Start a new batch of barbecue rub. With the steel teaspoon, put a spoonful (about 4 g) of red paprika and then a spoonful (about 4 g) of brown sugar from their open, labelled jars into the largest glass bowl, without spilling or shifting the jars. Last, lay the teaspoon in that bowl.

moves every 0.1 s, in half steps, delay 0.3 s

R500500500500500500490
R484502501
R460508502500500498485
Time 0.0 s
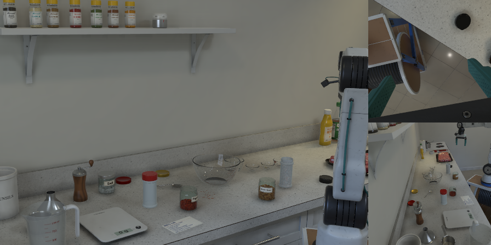C513 R661597688500600500520500598110

R436514503500498498500
R414518507500498498480
R402520506498498496500
R400520506498498496495
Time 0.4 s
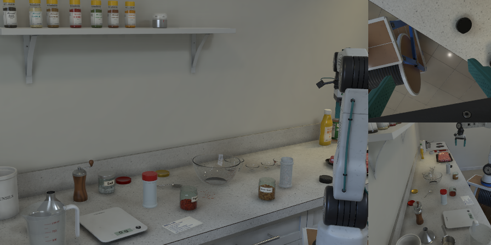C513 R655598689501600500520500598097

R398524508500498498500
R398524508500498498495
R400524508500498498500
R400524508500498498495
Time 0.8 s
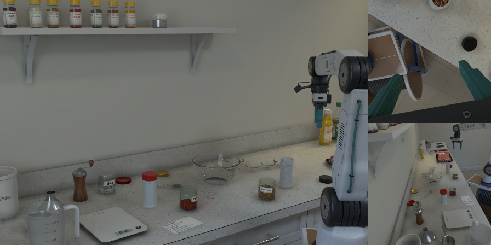C513 R633603690504600499518500598085

R398526506498498498500
R398526506498498498496
R400528508500498498500
R400528508500498498495
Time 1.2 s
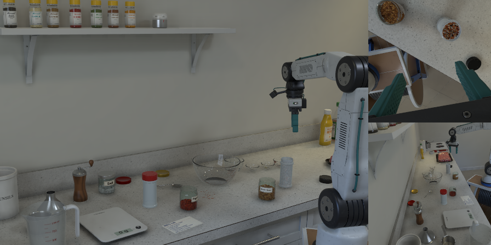C513 R611608692507600499516500599075

R398528508
R400528508500498500495
R400528508500498498500
R398530510498498498495
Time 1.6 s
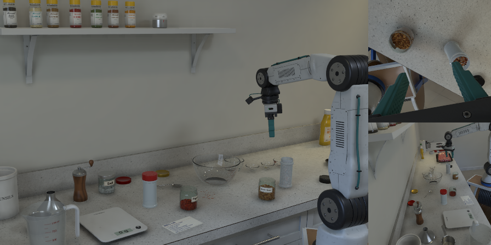C513 R588614693510599499515500599066

R398530508498498498500
R400530508500498498495
R402532508
R402532508500498500495
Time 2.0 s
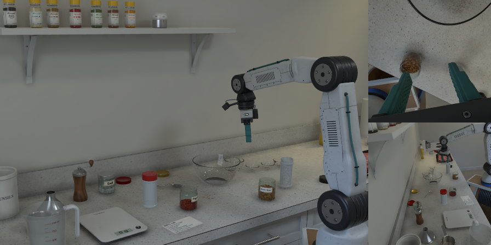C513 R565621695512599498514500599056

R402532506500498498500
R402536506500498498495
R402536508498498498500
R402536508498498498495
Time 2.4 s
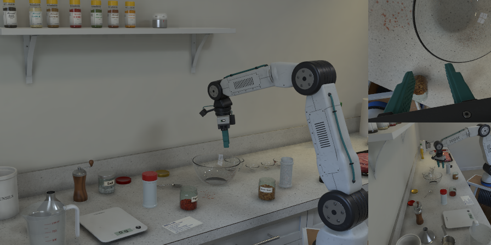C513 R543627696514599499512500599046

R404538508500498498500
R406540506500498498500
R406544506500498498500
R408546506500498496500
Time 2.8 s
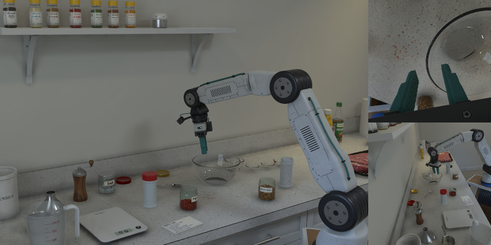C513 R521635698517599498511500599036

R410550506500498496500
R412558506500496498500
R420560507500496498500
R424562505500498496500
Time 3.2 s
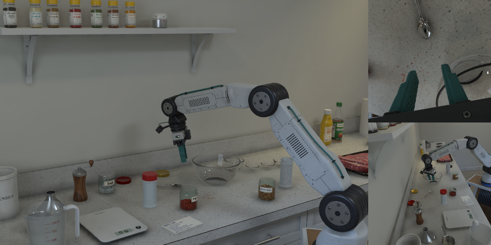C513 R500645699520598498509500600036

R436556505500498496500
R454544502
R474524501
R490510502500500500500
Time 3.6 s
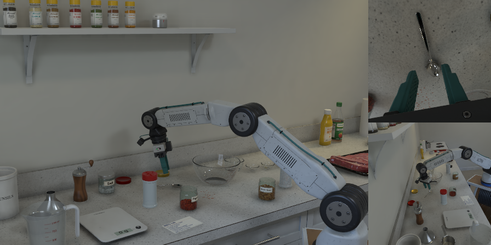C513 R482659701523597498507500600036

hold
hold
R500502498
R500514500
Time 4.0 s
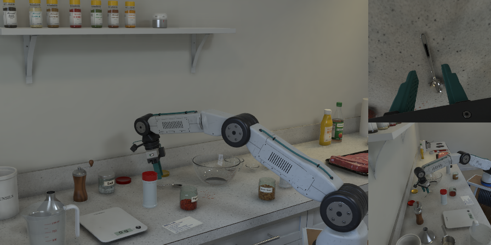C513 R477663701524597498506500600036

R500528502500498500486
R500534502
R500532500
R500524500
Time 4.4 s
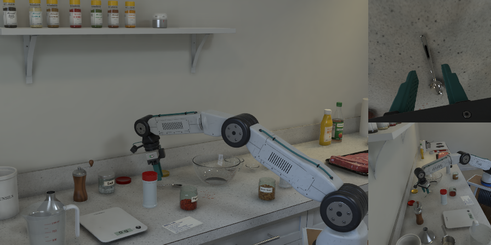C513 R477666701524597498506500600036

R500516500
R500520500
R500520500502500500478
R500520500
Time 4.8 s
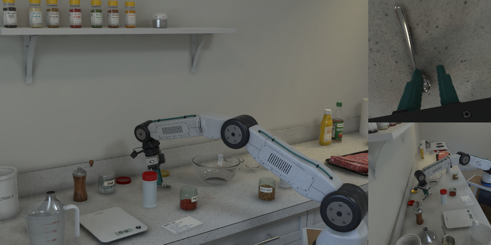C513 R477671701524597498506500600022

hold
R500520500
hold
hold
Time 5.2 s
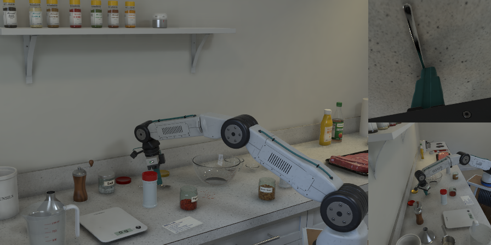C513 R477671701524597499505500600000

R500506500
R500494500500500498536
R492484500500502500500
R482478499502502504500
R470484497502504506500
R460492494500506508500
R460500494500504508500
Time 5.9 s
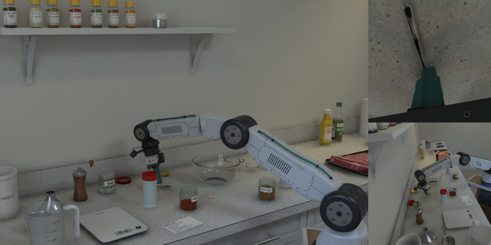C513 R476669701524597499506500600000

R466500495502504508500
R476504497
R486506499
R494504500500500502500
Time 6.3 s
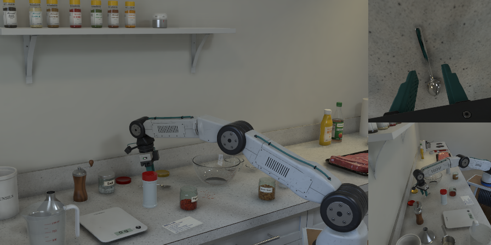C513 R469667700519598498509500600036

hold
hold
hold
R500504500490500504500
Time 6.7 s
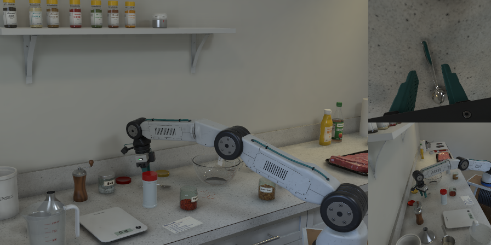C513 R465668700516599499510500599036

R502510500482500507486
R502516502482500507500
R500516500486498507500
R500518500492498504500
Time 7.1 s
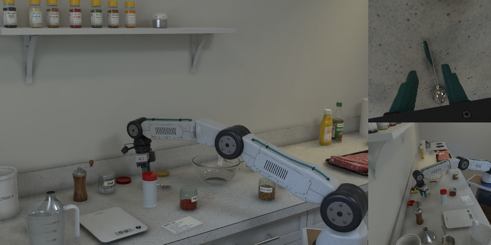C513 R465668699515599496510503599036

R502512500496500502500
R500510500
hold
R500502500
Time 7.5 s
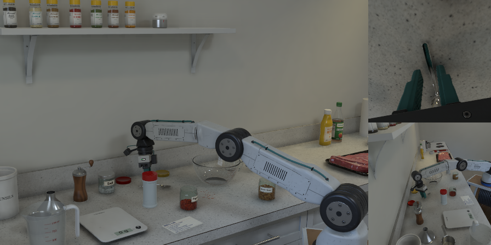C513 R465672700510598485509514599022

R500500498500500500478
hold
R500500500
hold
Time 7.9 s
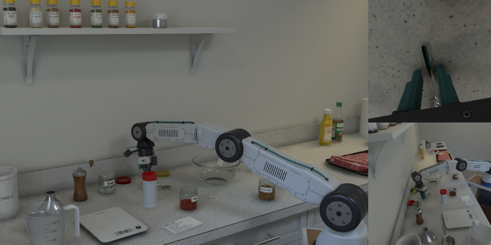C513 R465673700510598484509515598022

hold
hold
hold
hold
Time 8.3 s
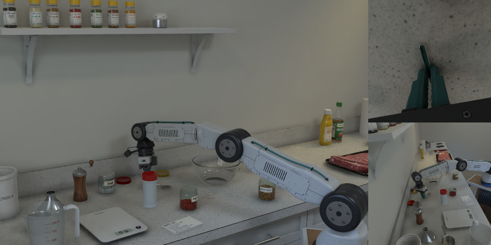C513 R465673700510598484509515598007

R500476496502500504500
R502448490504498508500
R507420480505496516500
R509412472507496522500
R514406459509496528500
R518416447511496532500
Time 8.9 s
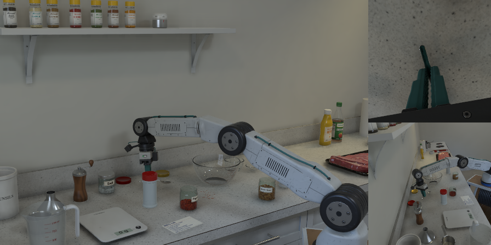C513 R465666698506599486507513599007

R524422441511496534500
R526430439509496534500
R528440439507496534500
R530448439507498536500
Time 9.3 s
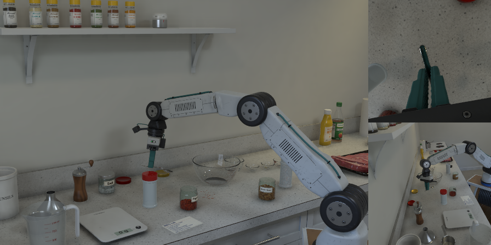C513 R469646688483598494502507600007

R530460439507498536500
R532468439505498534500
R534474439503498534500
R536478441503498536500
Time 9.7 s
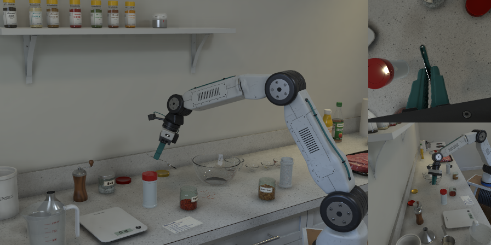C513 R475634675456590499499501600007

R538482442503498536500
R540488444503500536500
R542492444501500536500
R540498446499500534500
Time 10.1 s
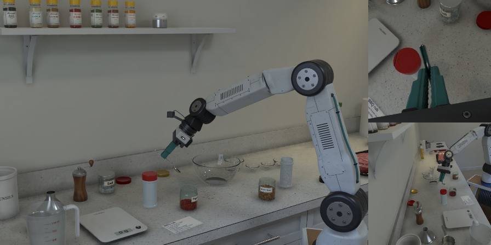C513 R483628661434575500498497600007

R536504455499500530500
R529506465499500524500
R517504481499500514500
hold
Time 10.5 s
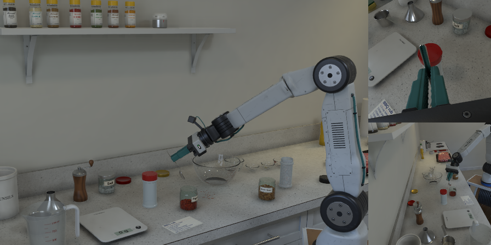C513 R492627649416555501499497600006

hold
R498498500
hold
hold
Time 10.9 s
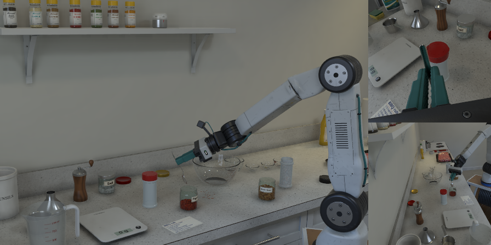C513 R495628646412547501500497600007

R502518498498496504500
R502538498496492508500
R502544500498494510500
R504544502500500510500
R502546502
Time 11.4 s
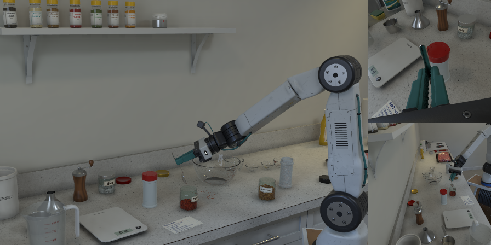C513 R495630645411546500498497600007

R500546500
R502542498
R506538500
R508532500500498498500
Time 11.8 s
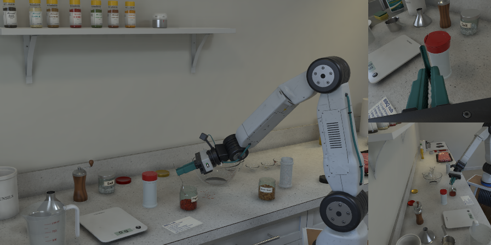C513 R496640646409541498497498600007

R508522500500498494500
R506516500500500488500
R506512500501500484500
R512508500500500488500
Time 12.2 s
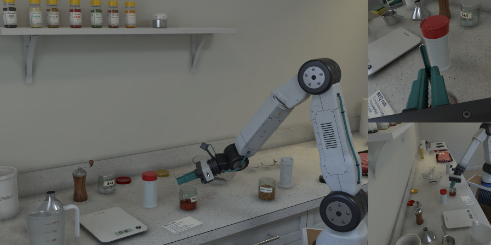C513 R497648646409541497496498600007

R516504501500500492500
R512504498500498490500
R506504498501496486500
R502502500501496486500
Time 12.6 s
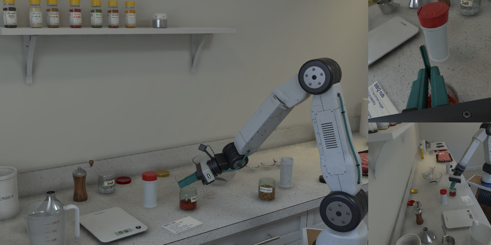C513 R499651646413549497496498600007

R498500500501496486500
R490498496501494480500
R482496493503494472500
R480496495505494466500
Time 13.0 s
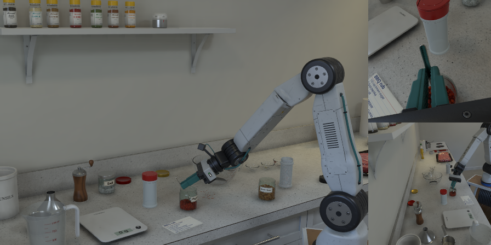C513 R500652646418557495493498600007

R480496495505492466500
R484496497505492470500
R486498495505494472500
R488498496505494472500
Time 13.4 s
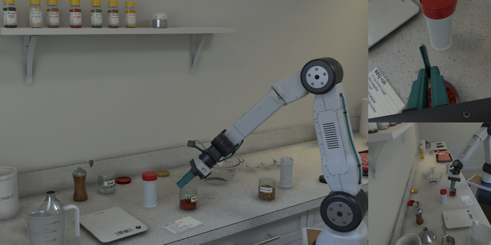C513 R497652644431572493488498599007

R488498494505494470500
R486502493505492468500
R484506493507492466500
R486506493509492464500
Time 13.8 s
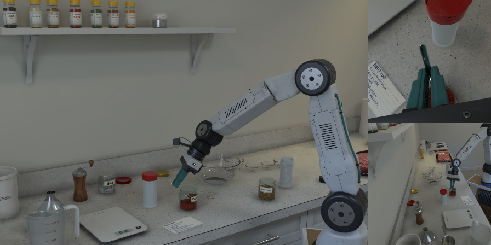C513 R494651643449586493482497598007

R486504491509492464500
R488500492509492466500
R492496492509492470500
R498494494509492470500
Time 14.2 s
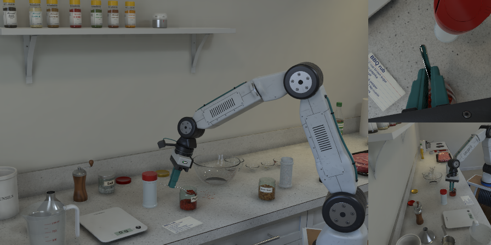C513 R490652642473596496476497597007

R500494494509492466500
R502494494511492464500
R502496494513492467500
R504498496513492469500
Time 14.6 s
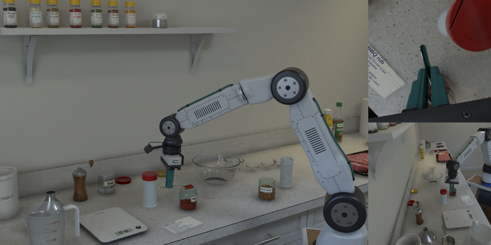C513 R489651640497600502469497595007

R506500498511492470500
R508502498509494476500
R506502500507496482500
R504502500504498488500
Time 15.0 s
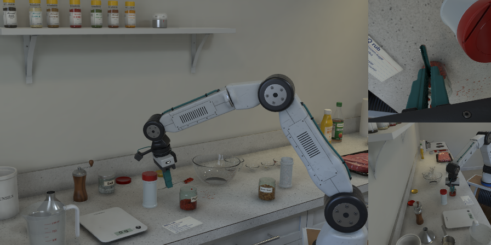C513 R489650639523597512462497593007

hold
hold
hold
hold
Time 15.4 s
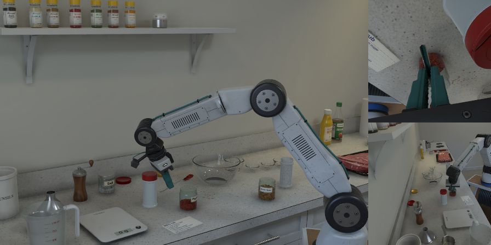C513 R491650639536592518459498591007

hold
hold
R502496506
R505494514
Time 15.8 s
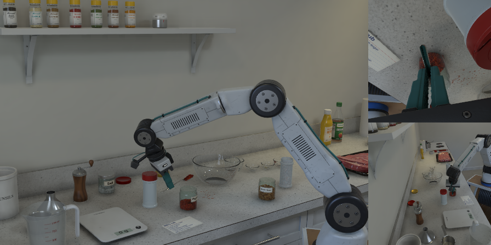C513 R491650639536592519459498591007

R511490526
R515486537
R518484547500500502500
R522482555
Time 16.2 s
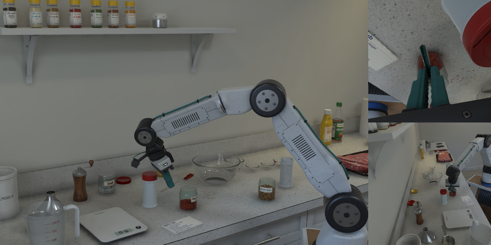C513 R491650641536592518459498591007

R526482561
R524486561
R523490563
R525494565500500502500
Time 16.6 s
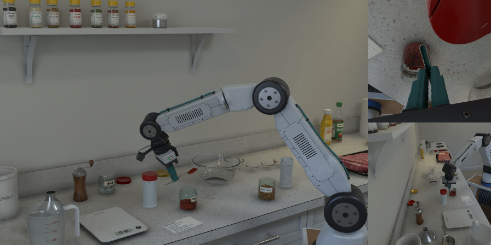C513 R495646651535592518459497591007

R525496565
R525498563
R525498563
R525496565
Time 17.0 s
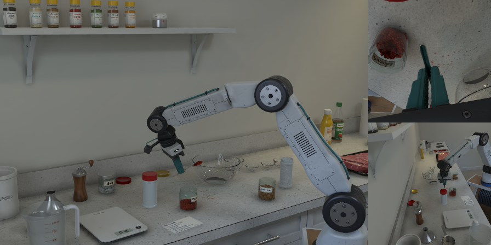C513 R501644665534592518459498591007

R525496565500500502500
R525498563
R525498563500498502500
R523498565500498502500
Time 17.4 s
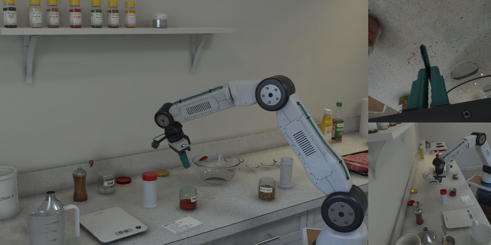C513 R506644679534592518459498591007

R523496563500500508500
R522498561495500514500
R520500555491500520500
R514504547489500528500
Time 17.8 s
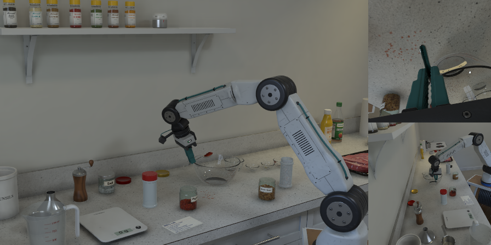C513 R512643694532593517458498591007

R511502532487500533500
R507502520485500533500
R504504510487500533500
R502504504487500533500
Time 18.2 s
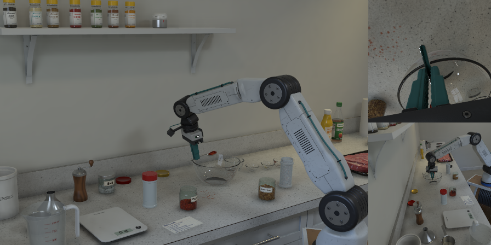C513 R516644706517598511459497591006

R500502502485500533500
R502504504485500533500
R504502506487500533500
R504500506487500533500
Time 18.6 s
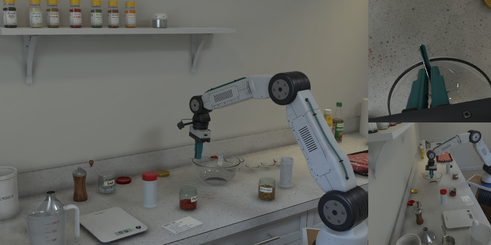C513 R517644709492600500460496591006

R506502504485500531500
R508500506485500531500
R508500506485500533500
R508500504485500533500
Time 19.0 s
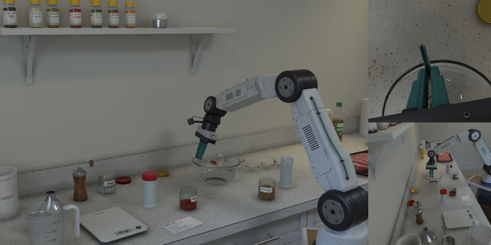C513 R517645710467594489461496592006

R508498502487500533500
R508496502487500533500
R510488504485500533500
R512480504485500533500
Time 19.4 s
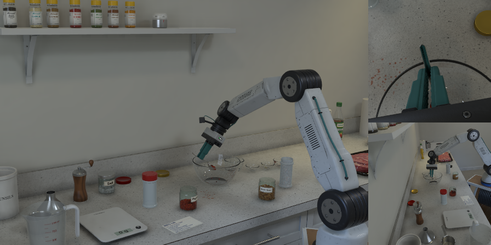C513 R519645711444581479462497592006

R514470505487500533500
R516466505487500531500
R516464507487500527500
R512466504489500524500
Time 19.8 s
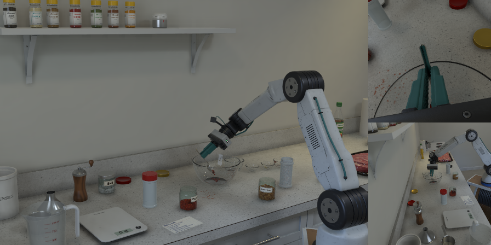C513 R521642712426561472462498593006

R506480502
R500494500498498504500
hold
R500500500500500500500
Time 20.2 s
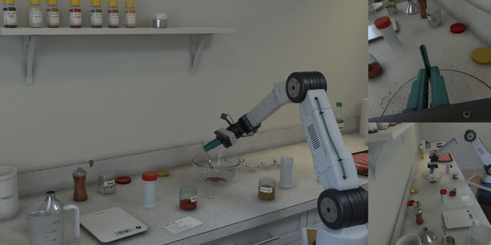C513 R524635714415541467463498593006

hold
hold
hold
R495482482
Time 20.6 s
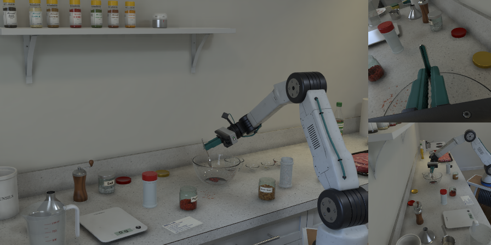C513 R524634714414539466463498593006

R486464461
R476450439502498498500
R471450423500498496500
R468454413500496496500
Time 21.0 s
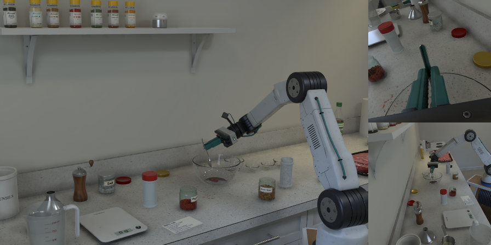C513 R524633712414539466463498593006

R466468409502496496500
R464484402502496496500
R464496400
R462504402500496498500
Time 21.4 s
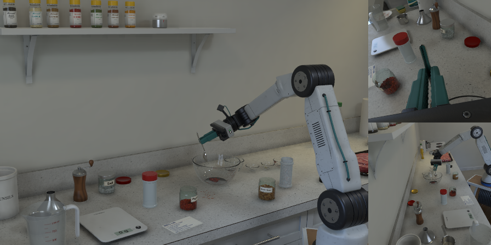C513 R518622696416541465461499592006

R462506402502496496500
R464512400502496496500
R464514400502496496500
R464520406502496496500
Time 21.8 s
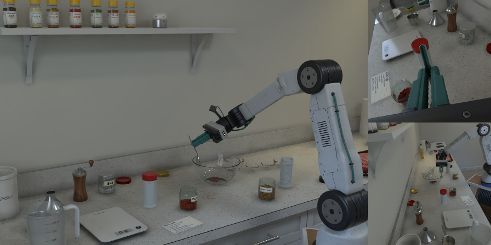C513 R509621674418543464459498591006

R468524413502496496500
R475520431
R484516451500498498500
R493510476
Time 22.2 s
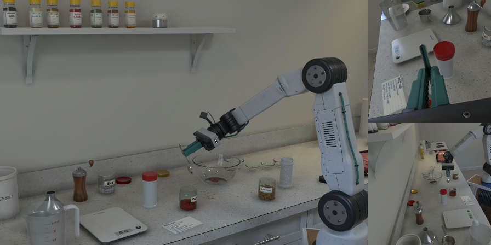C513 R501624652420547462456498590006

hold
R500500500
hold
R500502500
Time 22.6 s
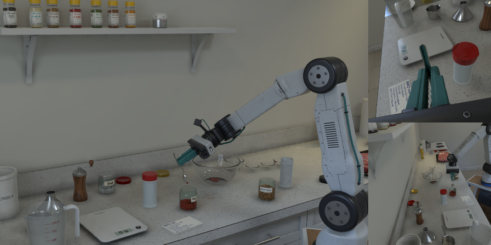C513 R497628641421548461455498589006

R496518498502500498500
R492534498502500496500
R494540498498500500500
R500538500498500504500
R502538500498500504500
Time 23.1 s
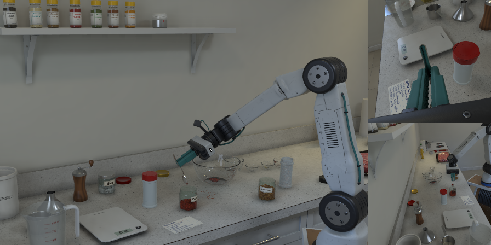C513 R496630640422549462455498589006

R502538500
R502540502
R504536502
R506530502502500498500
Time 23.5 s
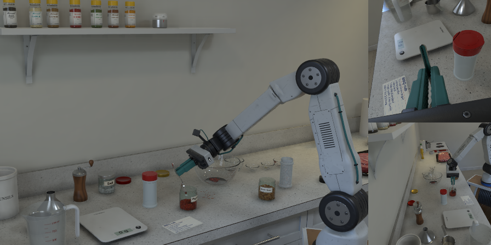C513 R496638640421548461455499589006

R506524502504500494500
R506518504506500488500
R504514502509500482500
R504512500511500478500
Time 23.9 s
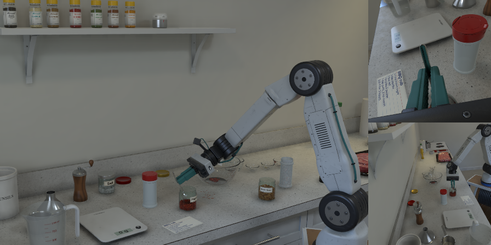C513 R496647641421548461455498589006

R504510500513500479500
R506506504509500484500
R506504504506500488500
R504504502504500490500
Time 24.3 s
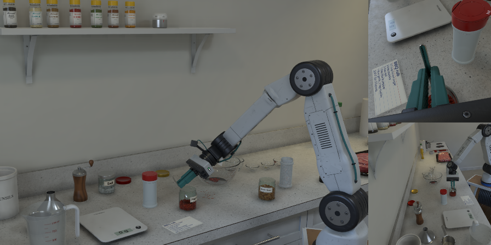C513 R497650641428560464455498589007

R500502498504500490500
R494500496509500482500
R486496491515500475500
R484496491515500473500
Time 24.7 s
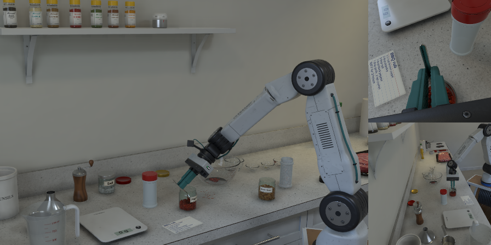C513 R499651642435569468454498589006

R486496493513500475500
R488498494513500477500
R488498494513500477500
R486502493515500473500
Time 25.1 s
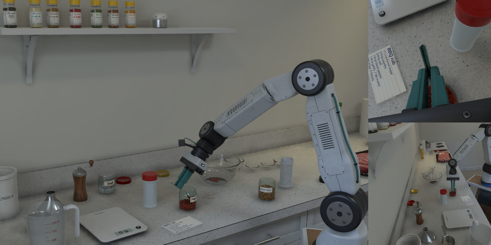C513 R496651640447581475454498589007

R486504491517500469500
R486504491517500469500
R486504493517500469500
R488500494517500469500
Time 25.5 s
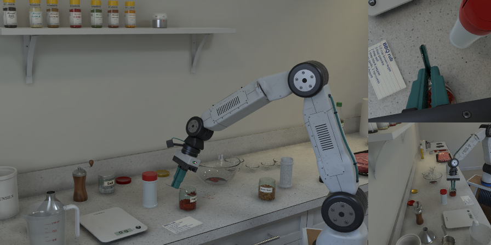C513 R493651639464592484453497588007

R492496496515500471500
R496494498515500471500
R498494498517500471500
R500496500517500469500
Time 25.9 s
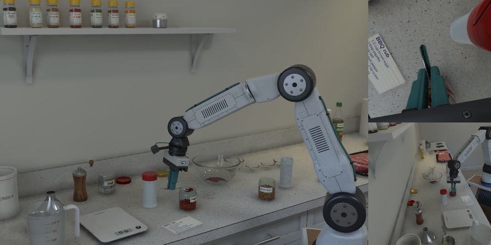C513 R490652637488599497453497588006

R502496502517500469500
R504498502515500471500
R504498500515500473500
R504502502513500477500
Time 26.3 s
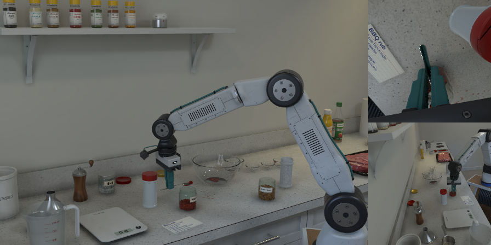C513 R490650637511599510452497588006

R504502502509500482500
R504502502504500490500
hold
hold
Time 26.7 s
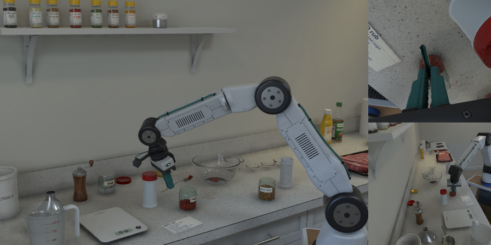C513 R491650638531593520451497587006

hold
hold
hold
R502498506
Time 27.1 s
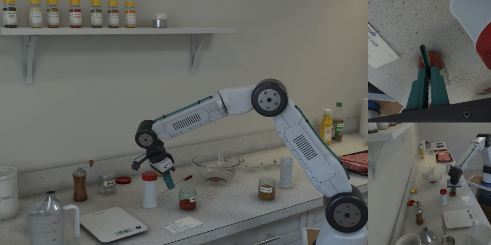C513 R491650638535591522451497587006

R505494516
R511490526
R515488535
R518484545
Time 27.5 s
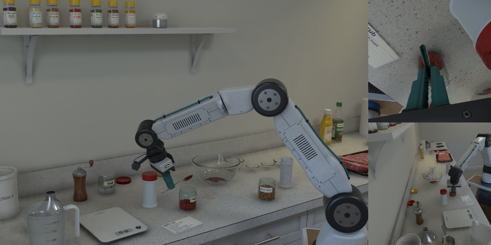C513 R491650638535591522451497587006

R522482555500500502500
R524484561
R525486563
R525490563
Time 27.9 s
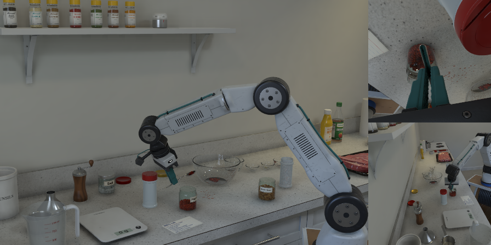C513 R494648646535591522451497587006

R525494563500498502500
R525496563
R525496563
R523498565500500500500
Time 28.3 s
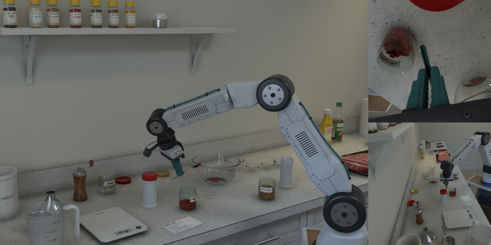C513 R500645660534592522451497587006

R525498565
R525496563500500502500
R525496563
R525496563500500502500
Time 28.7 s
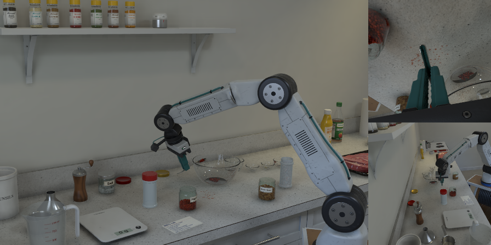C513 R505644674533592521451497587006

R523498563498500504500
R523498563498500508500
R524500561494500512500
R520500553489500520500
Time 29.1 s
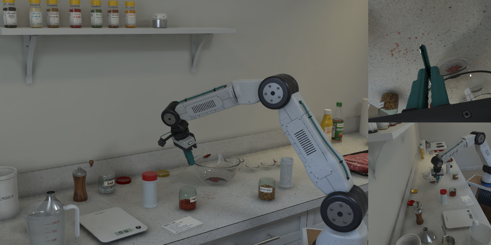C513 R511643689532593521451497587006

R514504545487500527500
R511502532485500531500
R507502520483500531500
R504502510483500531500
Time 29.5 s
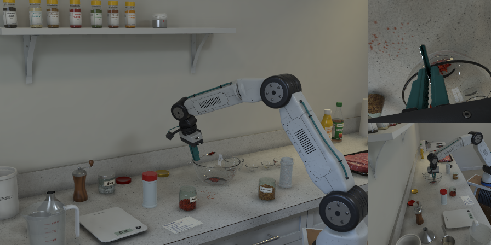C513 R516644702522596515451497587006

R500504504483500531500
R500504502483500533500
R502502504483500533500
R504502506483500531500
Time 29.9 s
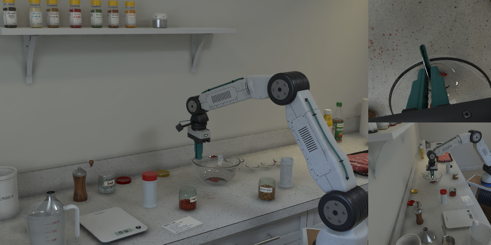C513 R518644707499600503452497588006

R504502506483500531500
R506502506483500531500
R508500506483500531500
R508500506483500531500
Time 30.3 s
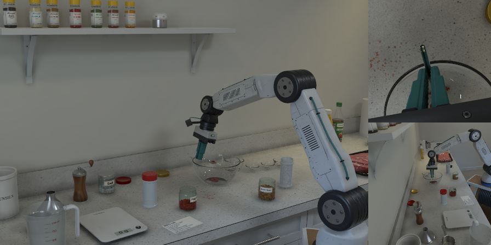C513 R518645708474596490453497588006

R508500504483500531500
R508498502483500531500
R508494504483500531500
R510488504483500531500
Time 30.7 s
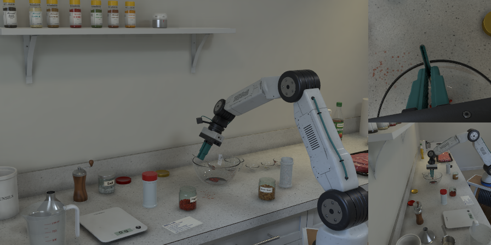C513 R519645710452585477453497588006

R512482504483500533500
R514470507483500533500
R514464509483500531500
R514464507485500527500
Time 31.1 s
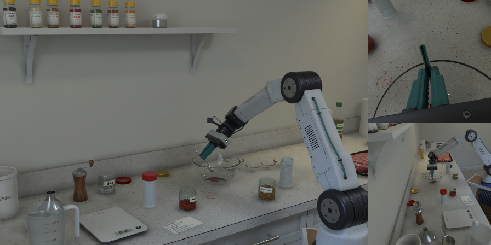C513 R521644710433567467454498589006

R512468504489500522500
R506480504494500512500
hold
R500500500
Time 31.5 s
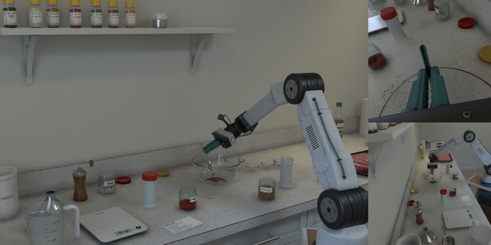C513 R524637712420545461455498589006

hold
hold
hold
R512484488
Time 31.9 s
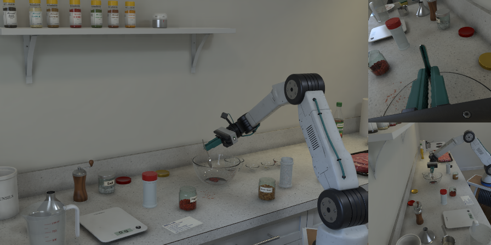C513 R525634713418540459455498589006

R525468477
R542456464500500498500
R552452454500498496500
R558452446502498496500
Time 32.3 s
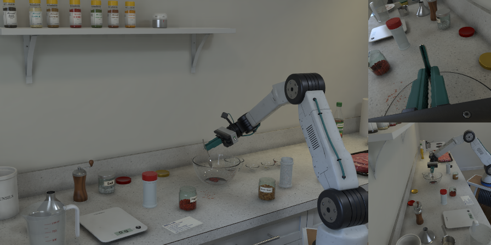C513 R526633712418540459455498589006

R562462442502498496500
R569478439502498496500
R569494437502500496500
R571504435502500494500
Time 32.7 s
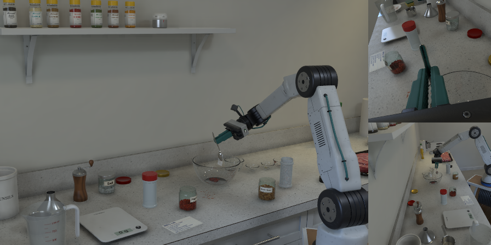C513 R536623702418542460455498589006

R571508435502498494500
R571512435502498494500
R569516437502498494500
R567522439502498494500
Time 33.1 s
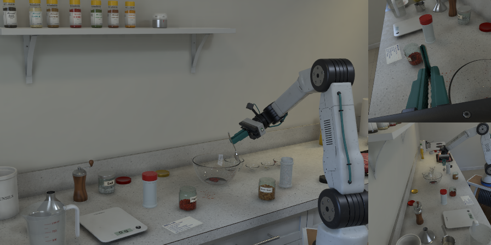C513 R552621688420545461455498589006

R560526446502498494500
R546524458
R531520471
R517512485500500498500
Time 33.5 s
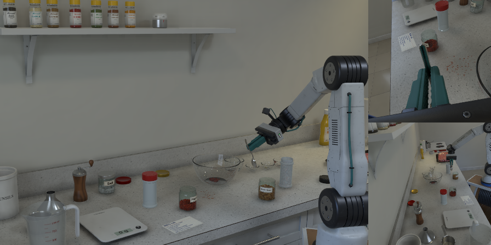C513 R567624674422548461455498589006

hold
hold
hold
R504516502498500504500
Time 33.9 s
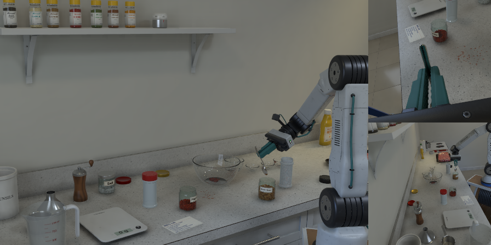C513 R575628667423550461454498589006

R506534506496500510500
R504542506496500508500
R502542502498500504500
R502540500
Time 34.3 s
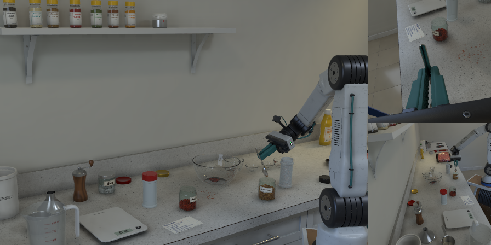C513 R575631667422548461454498589006

R502538500500500498500
R496534496507500486500
R488532494515500473500
R490526494517500469500
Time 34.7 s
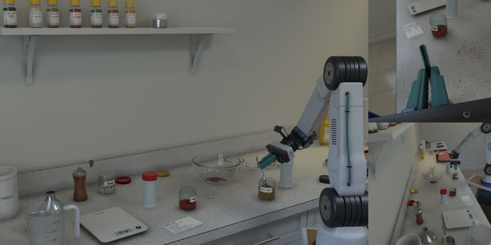C513 R576640668420545460454498589006

R496522498517500471500
R502518502515500475500
R504514502513500479500
R504510502511500482500
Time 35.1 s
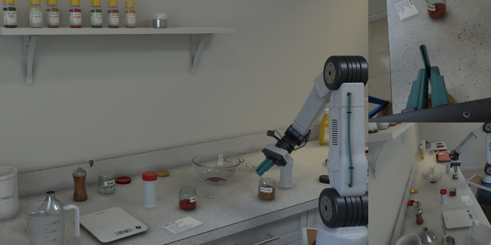C513 R574647667431563465454498589007

R504508502509500484500
R502506502507500486500
R500502500506500488500
R496500498509500486500
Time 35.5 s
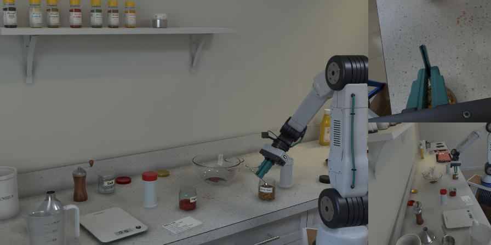C513 R575650667442576472453497588007

R492498496509500482500
R490500494511500480500
R490502494513500479500
R488502494515500473500
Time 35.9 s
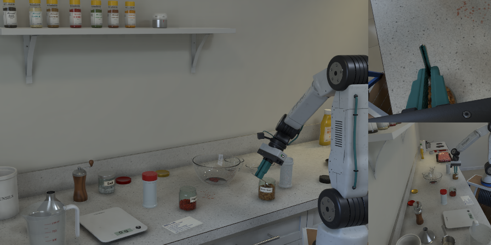C513 R574650667450583476453497588007

R486504493517500469500
R486504491517500469500
R486504491517500469500
R488500494515500471500
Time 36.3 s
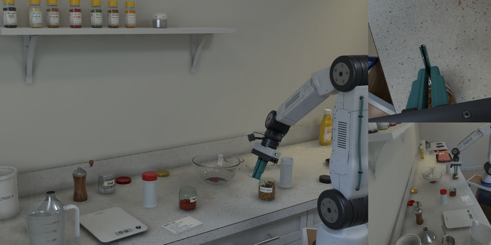C513 R572651666468594485452497588007

R492496496515500473500
R496494498515500471500
R498494498515500469500
R500494500517500469500
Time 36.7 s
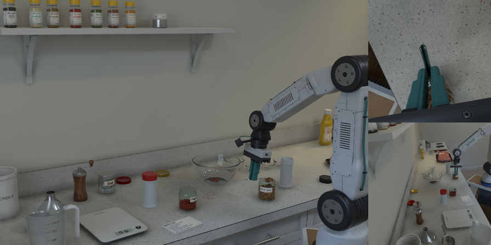C513 R569651664490600498452497588007

R502494500517500469500
R504498502515500471500
R506502502515500473500
R506502502513500477500
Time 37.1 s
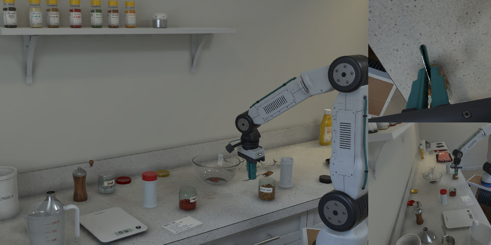C513 R569650664514598511451497587007

R504502502509500482500
R502500502504500492500
R500500500502500498500
hold
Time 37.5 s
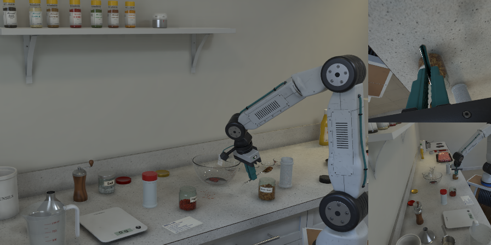C513 R570650665533592521451498587007

hold
hold
hold
hold
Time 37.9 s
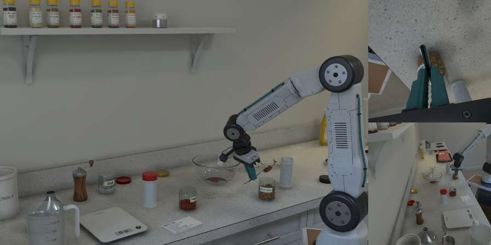C513 R570650665535591523451497587007

R496498506
R490494510
R481490517
R473486525
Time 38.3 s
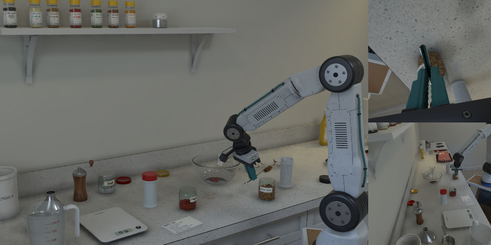C513 R570650665535591522451497587007

R465482531
R456482536500500502500
R452484542
R452488546
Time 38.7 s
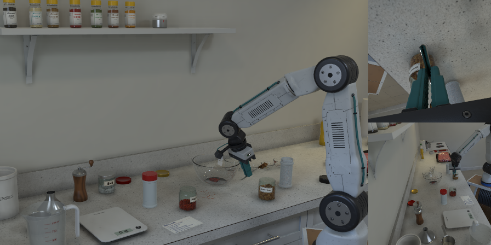C513 R565648669535591522451498587007

R450492546500500502500
R450494544
R450496544
R448498546
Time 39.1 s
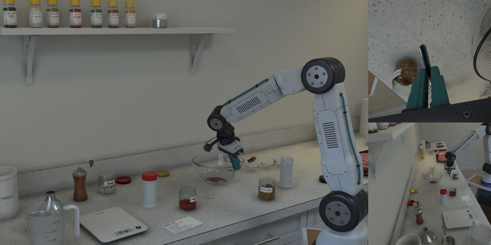C513 R554645679534591522451498587007

R448498546500500502500
R450498544
R450498544500500502500
R448498544498500504500
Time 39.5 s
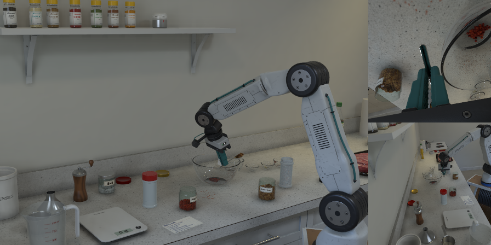C513 R543644689533592521451497587007

R448498544496500510500
R452500542493500516500
R458502536489500524500
R463504531485500529500
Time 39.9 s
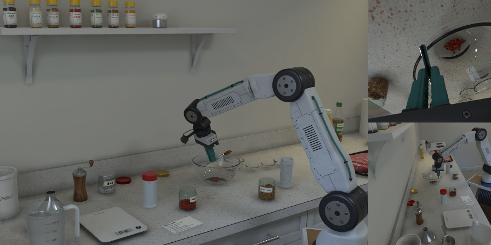C513 R531643699531593520451498587007

R469502521483500531500
R477502513483498531500
R486502507483500531500
R490504504483500531500
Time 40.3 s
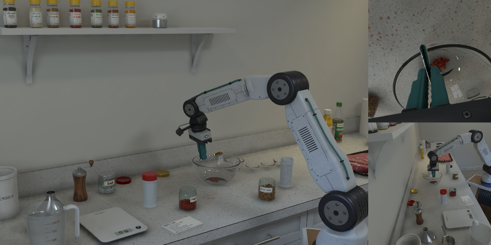C513 R522644707513599510452497588007

R494504502485500533500
R498504502485500531500
R502502502483500531500
R502502504483500531500
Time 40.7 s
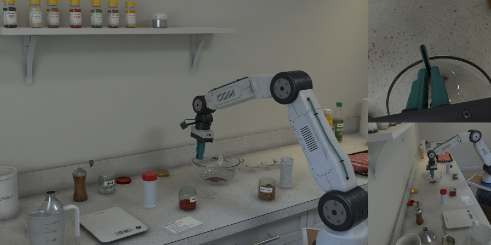C513 R518645708489599497452497588007

R504500504483500531500
R504500504483500531500
R506500504483500531500
R508500504483500529500
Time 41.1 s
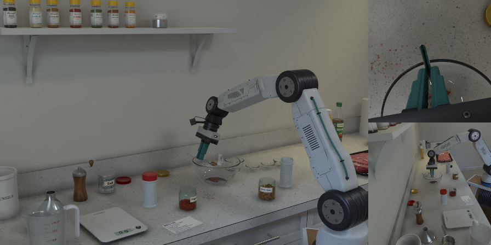C513 R518645709465593485453497588007

R508498504483500529500
R508494504483500531500
R510488504483500531500
R512482504483500531500
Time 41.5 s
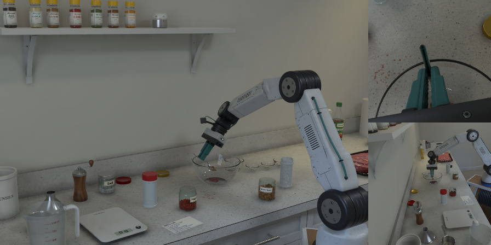C513 R520645710445579473454498589007

R514472507483500531500
R516466507485500531500
R514466507485500527500
R510470506487500521500
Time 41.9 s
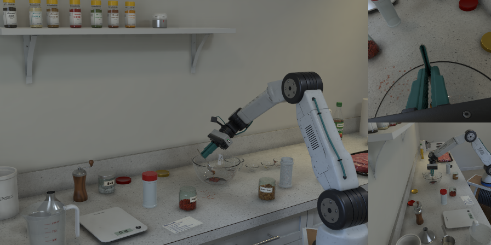C513 R522642711428560464454498589007

R506482504493500514500
R502492500
hold
hold
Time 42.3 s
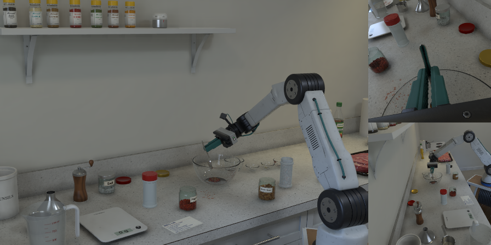C513 R525635713419541459455499589007

hold
hold
hold
hold
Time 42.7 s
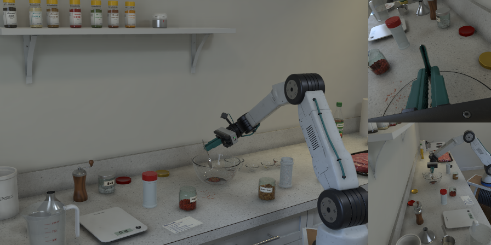C513 R525635712418540459455498589007

hold
R502516500507500486500
R506530500513500475500
R506532502515500469500
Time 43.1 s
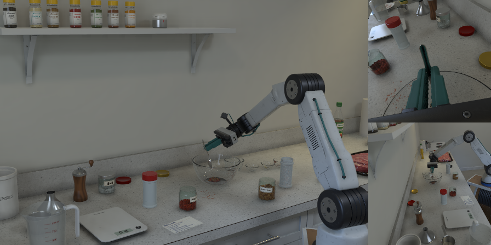C513 R525635712418540459455498589007

R504534502517500467500
R504534502517500467500
R504532502517500469500
R504532502517500469500
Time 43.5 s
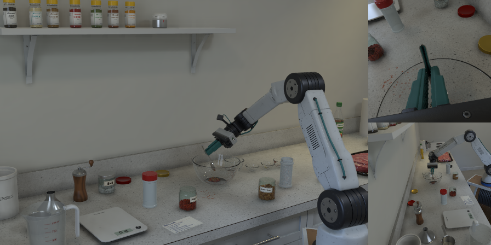C513 R526641713428559464454499589007

R504532502517500467500
R504532502517500467500
R504530502517500469500
R506530502517500469500
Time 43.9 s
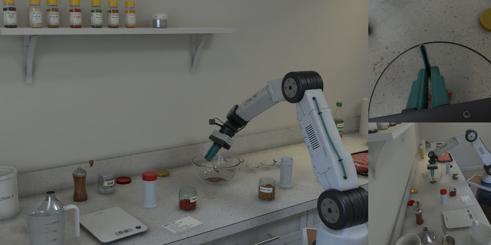C513 R527648713445579473454498589007

R508534502517500469500
R508538504517500469500
R506540504517500469500
R504538502515500475500
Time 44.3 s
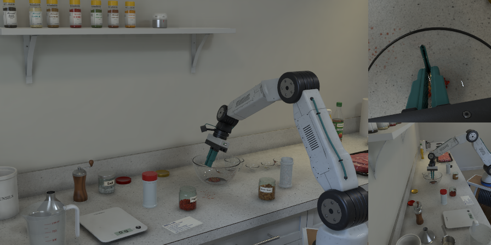C513 R528656714466593484453498588007

R504534502511500480500
R504520502506500488500
hold
R500498498
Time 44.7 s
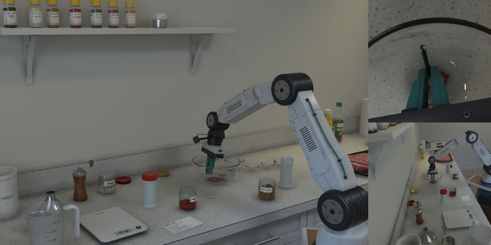C513 R529664715486599496453497588007

hold
hold
hold
R500500500500500500523
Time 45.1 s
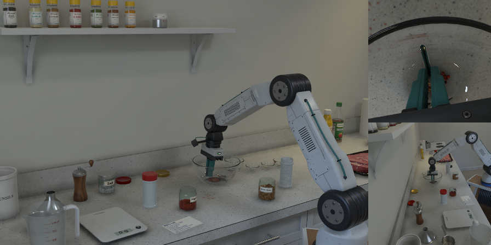C513 R529666715490599497453497588007

hold
hold
hold
hold
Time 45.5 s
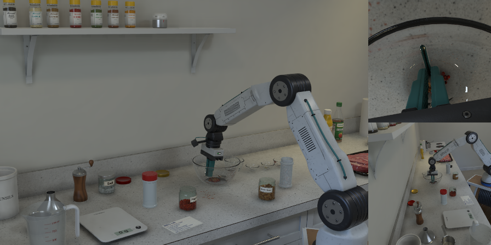C513 R529666715490599497453497588007

hold
R500498500
R502484502
R504464502
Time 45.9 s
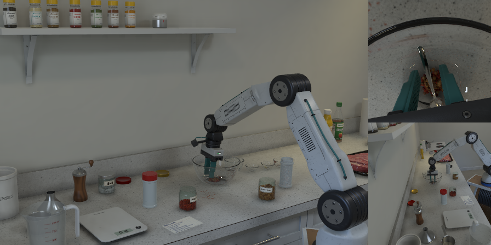C513 R529666715490599497453497588030

R504442502
R506428502
R510416494
R515412487
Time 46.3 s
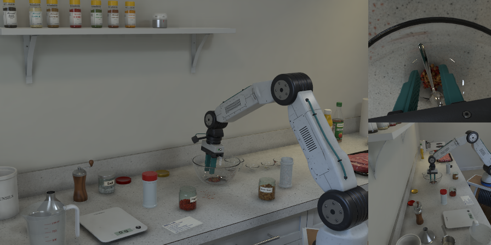C513 R530660715490599497453497588030

R519418479
R523430473
R521446473
R515464477
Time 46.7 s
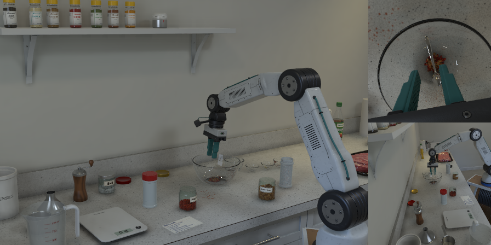C513 R532642713489599498453497588030

R509482486
hold
R500500500
hold
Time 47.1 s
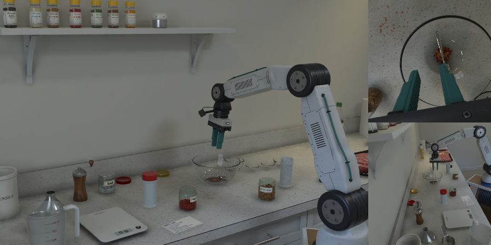C513 R536631708489599498453497588030

hold
hold
hold
hold
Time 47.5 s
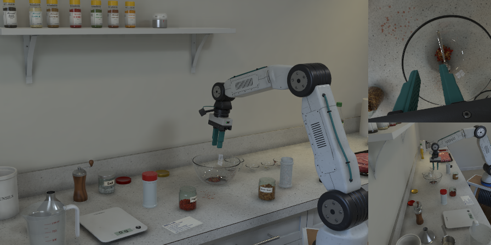C513 R537631708490599497453497588030

hold
hold
hold
hold
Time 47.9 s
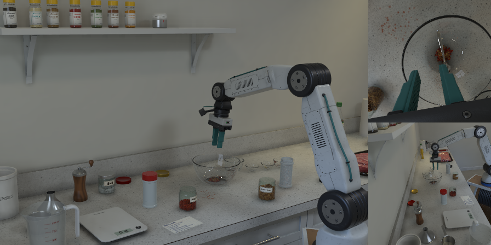C513 R537631708490599497453497588030

done
